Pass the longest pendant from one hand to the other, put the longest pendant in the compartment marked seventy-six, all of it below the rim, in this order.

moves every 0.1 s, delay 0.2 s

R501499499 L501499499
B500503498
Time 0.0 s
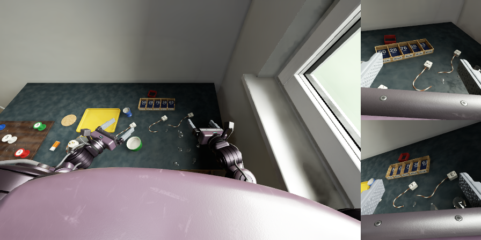C559 R522626327469539587592535517110e563610192 L430634328544529585589496455110e370547258

B501509494
B502519489
B502528483
B503536478
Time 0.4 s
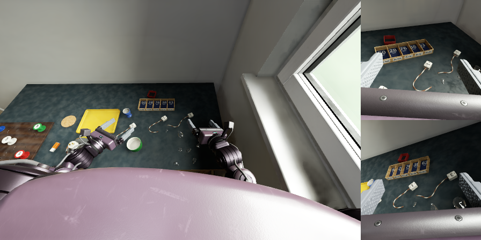C559 R522625327469539587592536517110e562610192 L429634328544529585589496455110e369547258

R496500499 B504543474
B504549471
B505552468
B505554467
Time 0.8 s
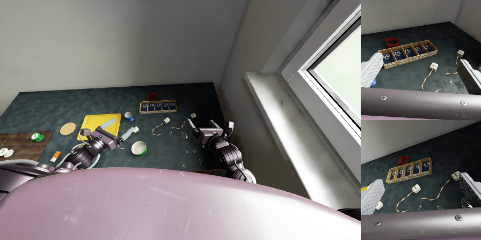C559 R522626327469539587592535517110e565610192 L429634328544529585589496455110e372547256

B506555466
B505554467
B505551469
B504546472
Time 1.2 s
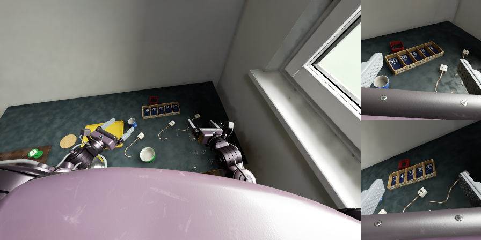C559 R522626327469539587592535517110e566610192 L430634328544529585589496455110e373547256

B504541475
B503534479
B502526484
B501516490
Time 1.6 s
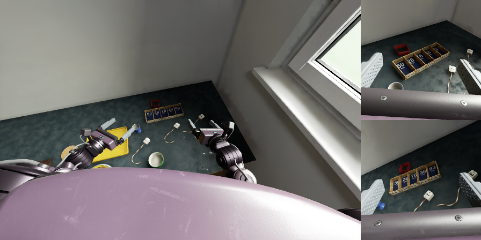C559 R523626326469539587592535517110e566609192 L430634328544529585589496455110e373547256

B501507495
hold
hold
hold
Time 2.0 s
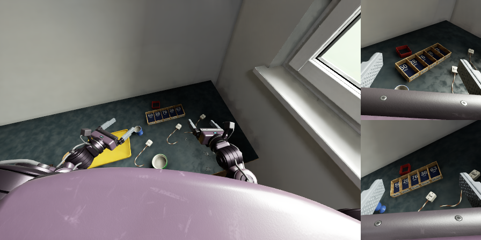C559 R523626326469540587592535517110e565609191 L431634328544529585589496455110e372547258

hold
hold
hold
hold
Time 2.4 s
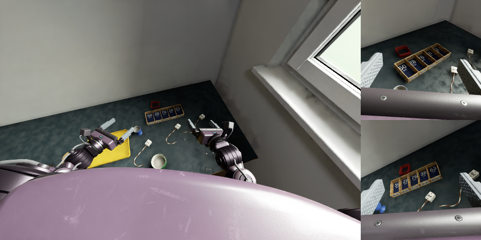C559 R522626327469539587592535517110e562610192 L429634328544529585589496455110e370547258

hold
hold
R511507503499498498465
R520517509497496496500
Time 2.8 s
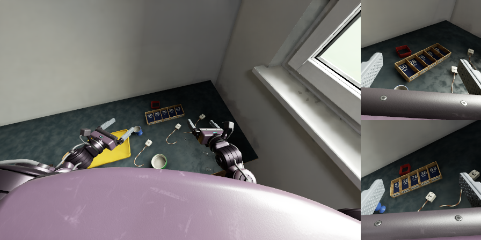C559 R522626327469539587592535517110e563610192 L430634328544529585589496455110e370547258

R528525513495493494500
R534531515494491492500
R535534515493489491500e534506534
R533534514492488489500e531504537
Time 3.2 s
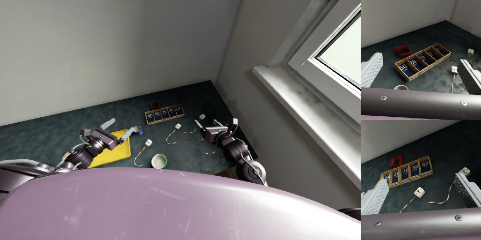C559 R532634331466546582593529522090e571612198 L430634328544529585589496455110e370547258

R529532512491488488500e529501538
R525530510491488489500e526499538
R522530509491487489500e522498538
R520530508491487488500e518497538
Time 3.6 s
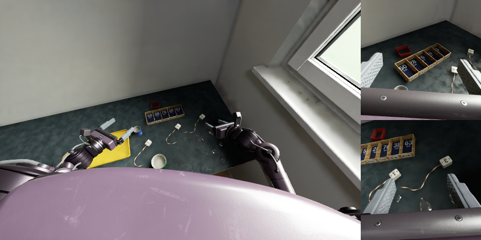C559 R545649337461562568592518536075e585613213 L429634328544529585589496455110e370546258

R518529507491488488500e513496537
R516529506491488489500e509496536
R513529505492487489500e506496536
R512531505492487488500e502497536
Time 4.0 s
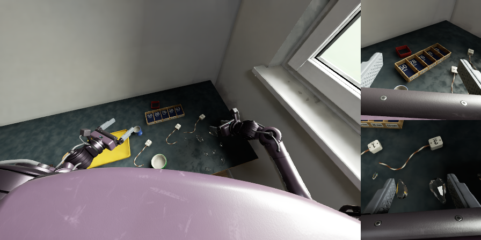C559 R553663341462577552586508551075e593612229 L429634328544529585589496455110e370547257

R510533505491488488500
R507534504492489489500
R503532504494492492500
R501527502496495495500
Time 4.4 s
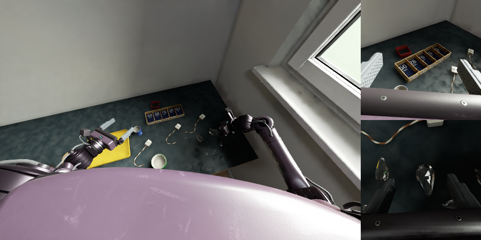C559 R558677344468589534575502566075e594610244 L429634328544529585589496455110e370546257

R500515500
R500504499500499499500
R501500499
hold
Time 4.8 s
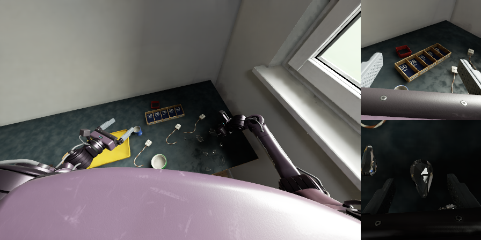C559 R558687345472592527570500571075e592609252 L429634327544529585589496455110e370546257

R500501500500500500483
R497508502
R495516504e497498511
R494521505e498495515
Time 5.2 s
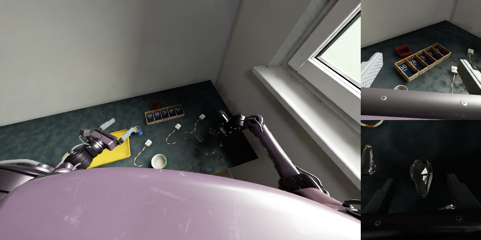C559 R558688345472592527570500571075e592609253 L429634328544529585589496455110e370546258

R495521507e496495516
R495518505e494497514
R497512503e495498510
R499505500e497499505
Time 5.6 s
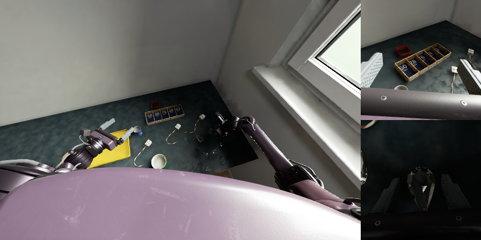C559 R555697348472592527570500571058e590608258 L429634328544529585589496455110e370546257

Re499499502
hold
R501500499500500500460
R501500499500500500460
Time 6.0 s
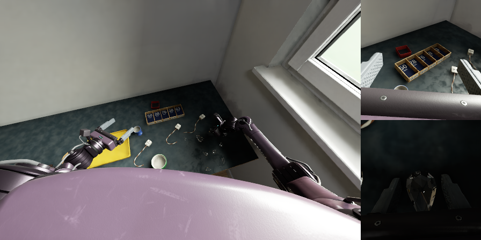C559 R554699349472592527570500571058e589608261 L429634327544529585589496455110e370546257

R500499499500500501460
hold
R501499499501500500460
R501499499501500500490
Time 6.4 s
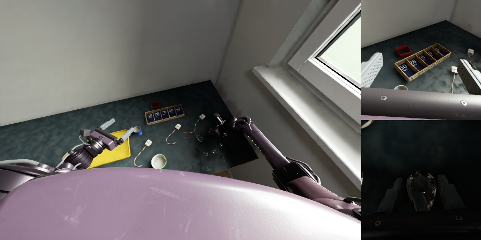C559 R554700349472592527570501571043e589608261 L429634327544529585589496455110e370546257

R501500499500500500490
R501500499500500500490
hold
hold
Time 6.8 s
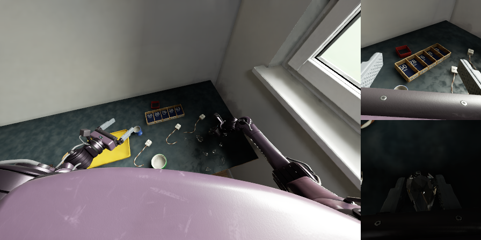C559 R554700349472592527570500571042e589608261 L429634328544529585589496455110e370546257

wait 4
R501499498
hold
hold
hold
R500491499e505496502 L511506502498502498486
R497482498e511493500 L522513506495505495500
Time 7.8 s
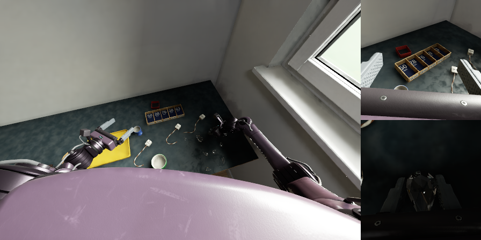C559 R555700349472592528570500571042e589608260 L429634328544529585589496455110e370546257

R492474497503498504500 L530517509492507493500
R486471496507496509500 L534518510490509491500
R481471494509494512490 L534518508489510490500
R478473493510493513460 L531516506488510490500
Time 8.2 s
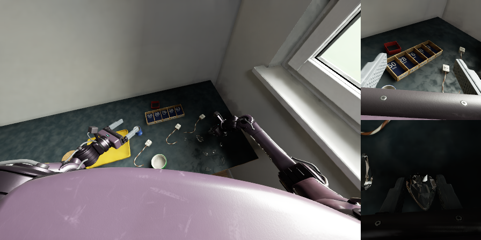C559 R553693348470591529569500572044e594606259 L438639330551532580586487450096e370552257

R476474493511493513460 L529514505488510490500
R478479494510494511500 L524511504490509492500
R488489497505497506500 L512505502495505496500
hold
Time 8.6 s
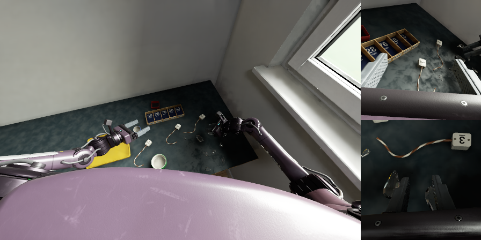C559 R543681346451579538562501579032e599606250 L451647334568535565574465442096e371562257

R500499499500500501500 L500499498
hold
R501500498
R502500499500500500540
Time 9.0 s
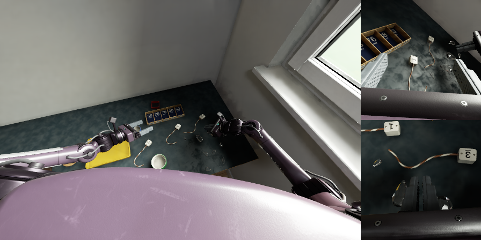C559 R540678345446574540560501580000e599606248 L454648335572535560570459441096e372564258

R511503500498499497540
R520508500497497494540
R524512500495496491540
R524514500493495489540
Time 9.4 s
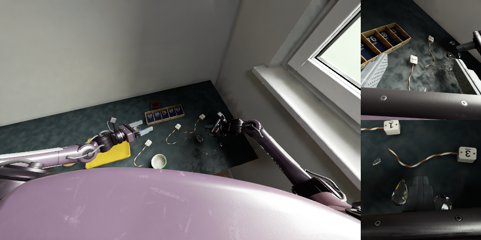C559 R542679345447575539559501581005e599605249 L454648335572535560570460441096e372564258

R520515500492494488540
R516516499493495488527
R510515499494496490500
R505513499495497493500
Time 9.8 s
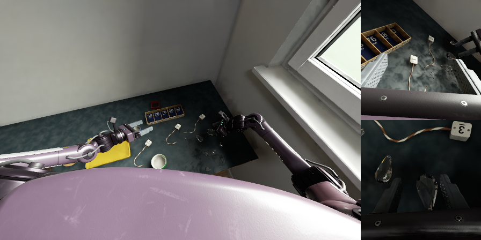C559 R551685346457586527553500585062e599602258 L454648335572535560570460441096e372564258

R503507499498498496500
hold
hold
R500499498500500500500
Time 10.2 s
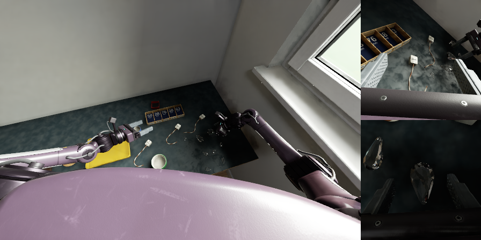C559 R554691346465592519549500587075e596601264 L454648334572535560570460441096e372564258

R500501499500500500483
R498506501500501500500
R496512503500502500500e493499509
R494515503500502500500e493497512
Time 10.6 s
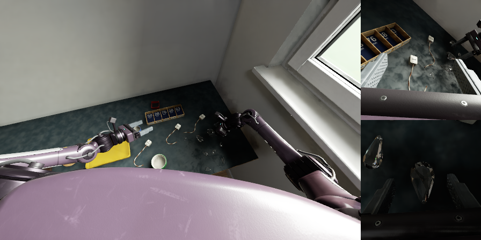C559 R554691346466592519549500587075e596601264 L454648334572535560570460441096e372564258

R495514503e493497513
R496512501e493498511
R497508501e494498508
hold
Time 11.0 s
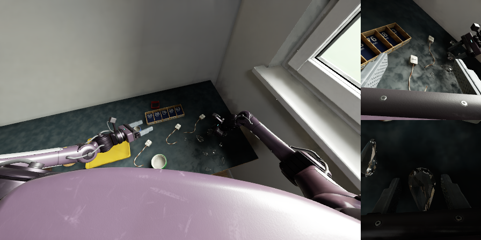C559 R552696347466592520551500586058e594601268 L454648334572535560570460441096e372564258

R501500499
hold
R501500499500500500460
R501499499500500500460
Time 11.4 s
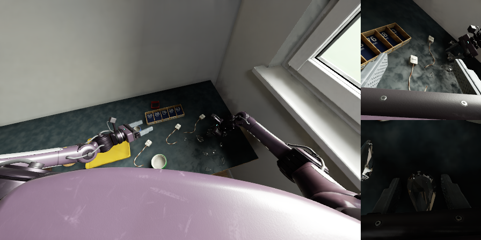C559 R551699348466592520551500586058e592600270 L454648334572535560570460441096e372564258

R500499499500500500460
hold
R500499498500500500460 L501499499
R501499499500500500490
R501499499500500500490
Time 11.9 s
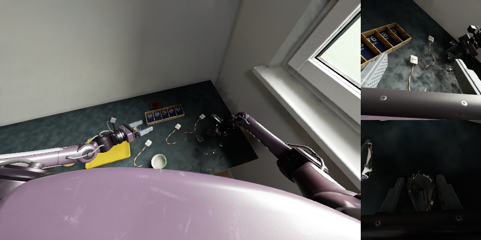C559 R551700348466592520551500586042e592600270 L454648334572535560570460441096e372564258

R500499499501500500490
hold
R501499498500500500500
hold
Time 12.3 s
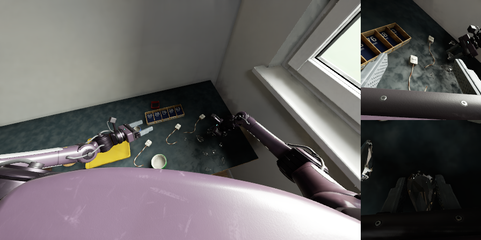C559 R551700348466592520551500586041e592600270 L454648334572535560570460441096e372564258

hold
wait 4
R500498499
hold
hold
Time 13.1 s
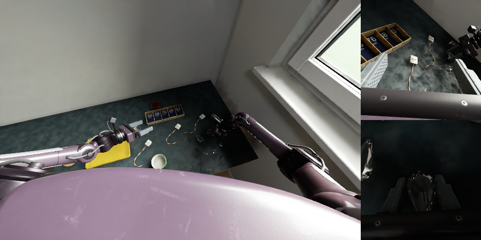C559 R551700347466592520551500586041e593600270 L454648334572535560570460441096e372564258

hold
R500491499 L507501500500502499500
R499481498501499501500 L514504502499503498500
R495475497504497504500 L519506503499505497500
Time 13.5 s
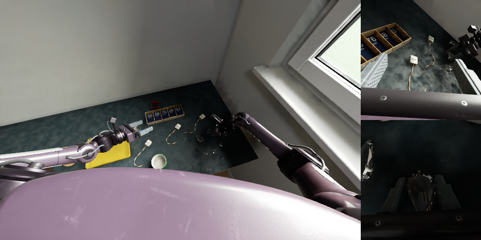C559 R551699347466592520551500586041e593600270 L455649334572535560569459441096e372564258

R491473495508495507500 L522506503498506496500
R488472495510493510500 L525506502498508495500
R487474493511491511500 L526505502498509495500
R485476493512491511500 L524505502498509494500
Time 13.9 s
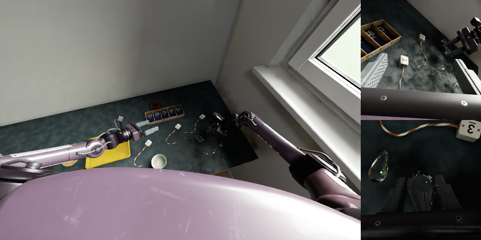C559 R548688346459588525546496589041e599599264 L463651336578532553562454436096e374571259

R484478493513492511500 L522505501497509494500
R484480493512492511500 L521505500497509494500
R485481492512491511500e509495492 L520504500498509495500
R484481492512491511500e509492496 L518503499498510495500
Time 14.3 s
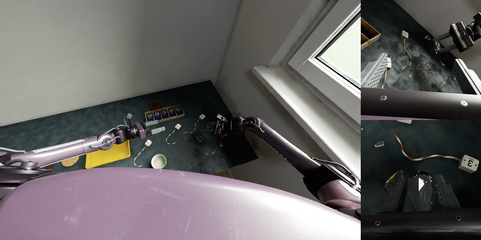C559 R541678344442574534535486592041e605598256 L473654337588526540548447430096e379580263

R484482492512492511500e507493497 L518502499498510494500
R483484491512492511500e505495499 L517502499498509494500
R483485490512491511500e503497501 L517502499497509495500
R483484491512491511500e502495505 L516501499497509495500
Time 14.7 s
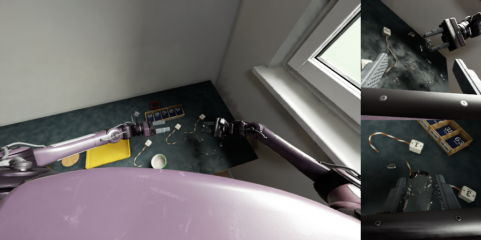C559 R534671341426557537527474593041e609595253 L482656337595519526532441426096e384587268

R483484491512492511500e502493510 L516501498498509494500
R484485491512492511500e501492513 L515501497498509494500
R484486491512491511500e498495514 L515500497498510494500
R484487491512491511500e495498514 L515500497498510494500
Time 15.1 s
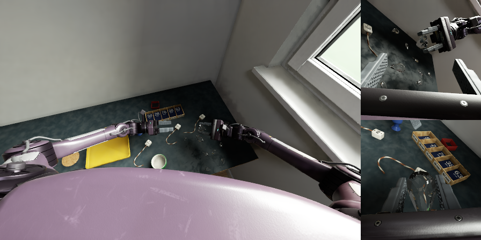C559 R526664337414537535520461590041e611592254 L489657337599511512516436425096e391592275

R484488490512492511500e493501514 L515500497497509494500
R484487490512492510500e490503514 L515499497497509495500
R484487490512491510500e487505514 L515498496498509495500
R485489491512491511500e484508515 L514498495498509494500
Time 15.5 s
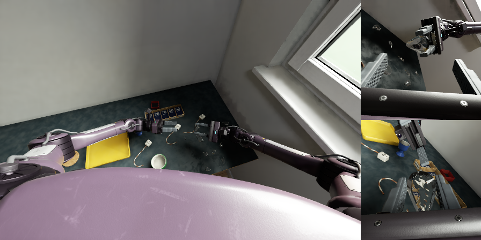C559 R519658333405516528516448584041e610591260 L495657336600502497499432427096e399595282

R485490492512492511500e482511514 L514499495498509495500
R486491493511492510500e480512512 L513498496498508496500
R487492494511492509500e479512511 L512497496499506496500
R490494494509494508500e481511508 L509498495499504497500
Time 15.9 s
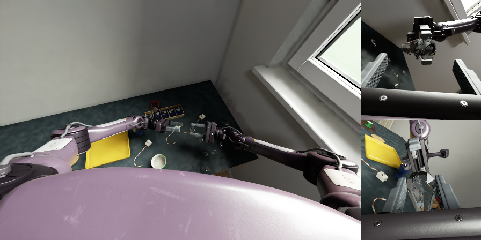C559 R512654330401496516515436575041e604593265 L501656335598494484484430430096e409597290

R493496495506496506500e484509506 L507498496499503498500
R496498497 L503499497500502499500
L501499498
R500499499
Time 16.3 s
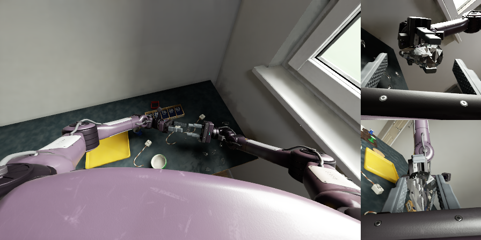C559 R509652328401485507516429568041e597597268 L505656333597489478477430433096e416597293

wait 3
L500499498
hold
L500498498
hold
hold
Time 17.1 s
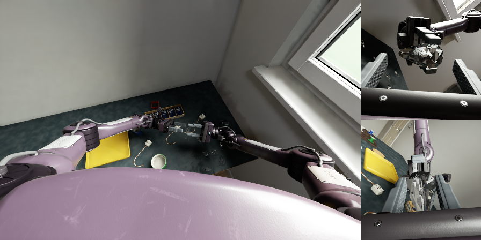C559 R508652328401485507516429569041e596598269 L505656333597489478477430432096e416597294

hold
L508499497500500500494
L516498495
L517498495
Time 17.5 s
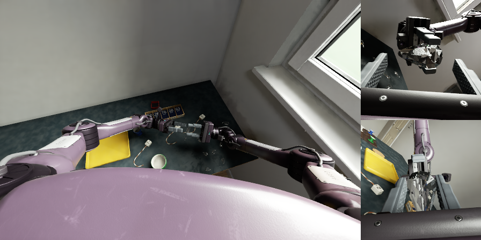C559 R509652328401485507516429569041e596598269 L505656333597489478477430432096e416597293

L514498496499500500500
L508498497
hold
hold
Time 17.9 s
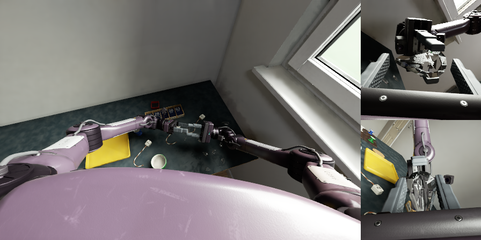C559 R508652328401485507516429569041e596598269 L512655332597489478476429433090e418599293

L500499498501500500460
L500499498501500500460
L500499499500500500460
hold
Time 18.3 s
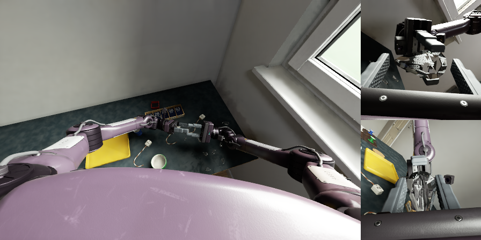C559 R509652328401485507516429569041e596598269 L513655331597489477476430433090e418599293

L500499499500500500460
L500499499500500500490
L500499499500500500490
L500499499500500500490
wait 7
R500499499500500500525
hold
hold
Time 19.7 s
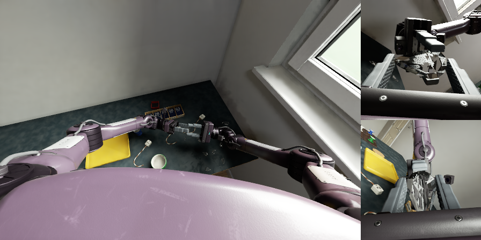C559 R509652328401485507516429569041e596598269 L512655331597489477476430433075e418599293

hold
hold
hold
hold
hold
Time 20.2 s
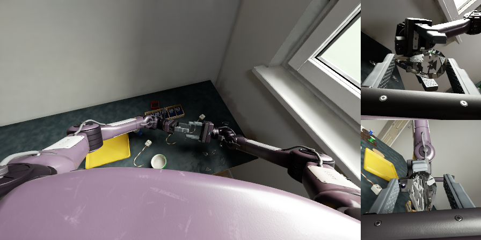C559 R509652328401485507516429569066e596598269 L512655332597489478477430433075e418599293

R505500498 L496500500
R514500498 L490501504501500501500
R523500498 L485502509504500505500
R530499497e504498498 L483503512507499510500
R533496496e505497498 L483504515509499513500
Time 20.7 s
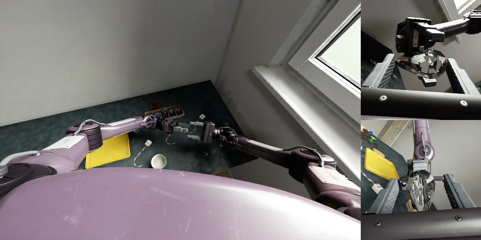C559 R511652328401485507516429569066e597597268 L511656332597490477477430433075e418598294

R532491496e508496496 L482505518510499515500
R527489497 L482506519510499516500
R519489497 L482506519510499516500
R511491498 L483506520510499516500
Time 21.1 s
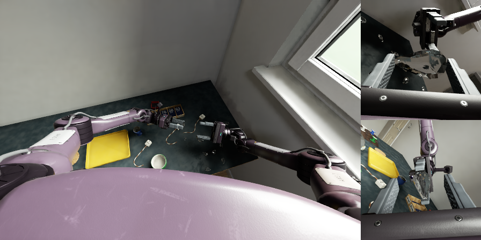C559 R525650327401485507516429569066e601595266 L503658340597510479490436424075e411591297

R504495499 L483506521510499516500
L483506521510499516500
L482506521510498516500
L483507521510498516500
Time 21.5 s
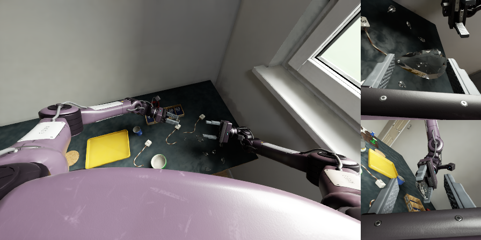C559 R531647327401485507516429569066e605593265 L495661349592536484506448415075e407582301

L483507521511499516500
L483507521511499516500
L484507521510499516500
L484508521510499516500
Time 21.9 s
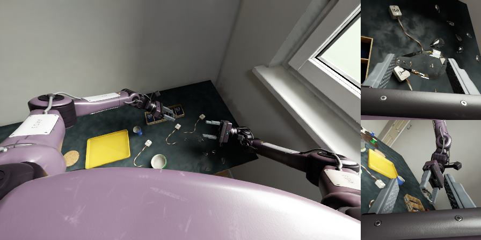C559 R531647327401485507516429569066e605593265 L488664359580559494519465408075e406575304

L484509521510498516500
L484510520510499516500
L484510520510499516500
L485511519511498515500
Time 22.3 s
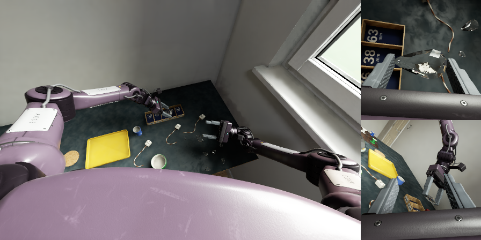C559 R531647327401485507516429569066e605593264 L481669369563577506527485405075e408570307

L486513518511498515500
L486515517510499516500
L488517515510499515500
L491518511508499512500
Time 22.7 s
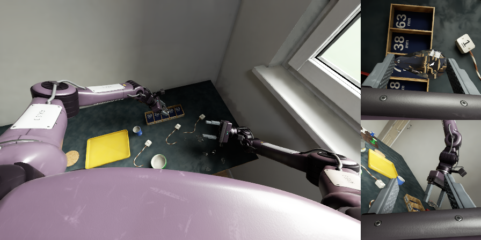C559 R531647327401485507516429569066e605593264 L474674378544588520529507405075e412569310

L494519506505499508500
L497513502
L498506499501500501500
hold
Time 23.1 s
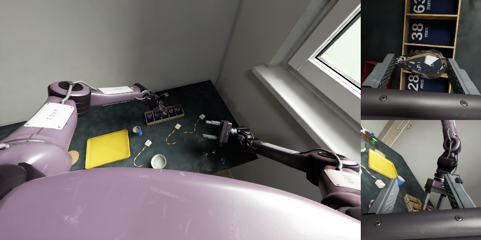C559 R531647327401485507516429569066e605593264 L470682384527591531528523407075e418571312

hold
hold
R500499499 L500507500
L501515502
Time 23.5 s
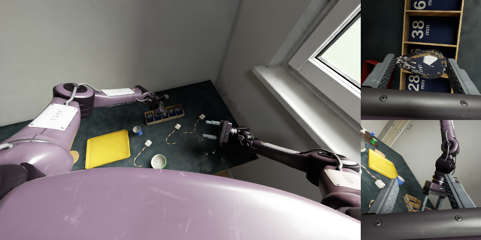C559 R531647327401485507516429569066e605593264 L470684384526591532527524407075e419573312

L501518501
L500516500
L500513498
L500508499500499500510
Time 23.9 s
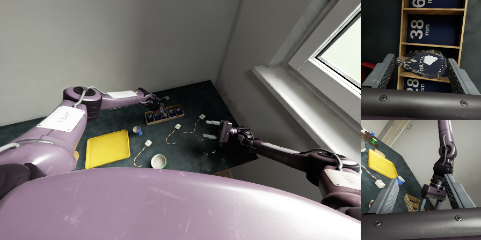C559 R531647327401485507516429569066e605593264 L470689385526591531527524407075e424577312

L500503498500500500504
L499500498
hold
hold
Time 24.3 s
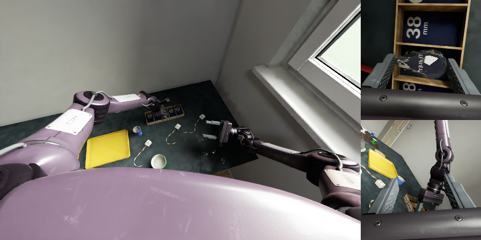C559 R531647327401485507516429569066e605593264 L470694385526591531528524407075e428580311

hold
hold
hold
L498491496
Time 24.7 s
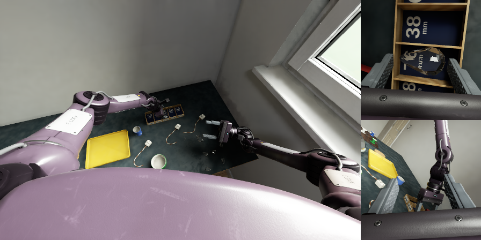C559 R531647327401485507516429569066e605593264 L470694385526591531527524407079e427580311

L495482494
L493471493
L493464491500500500531
L494458491
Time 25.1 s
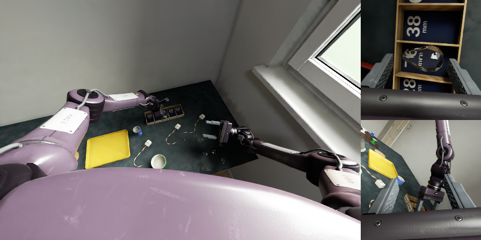C559 R531647327401485507516429569066e604593264 L469691384526591531527524407079e423577311

L495456492
L497462495
L498471497
L500484498
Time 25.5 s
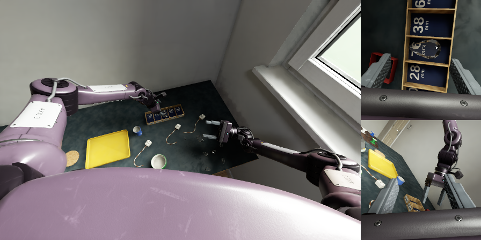C559 R531647327401485507516429569066e605593264 L467676381526591532528525407085e410565310

L500494499
L500499499
hold
hold
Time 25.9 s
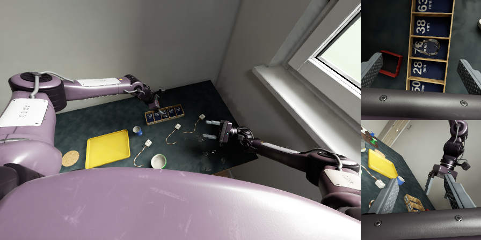C559 R531647327401485507516429569066e605593265 L466666380526591531527524407110e407561309

hold
hold
hold
hold
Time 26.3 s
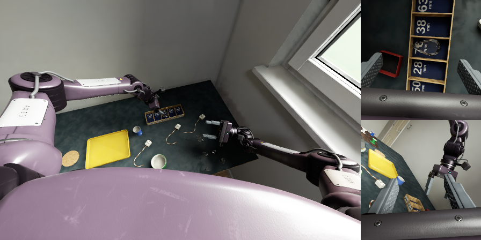C559 R531647327401485507516429569066e605593264 L466666380526591531527524407110e407561309

hold
hold
hold
hold
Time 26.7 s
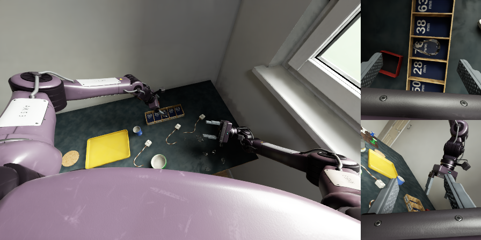C559 R531647327401485507516429569066e605593264 L466666380526591531527524407110e407561309

done
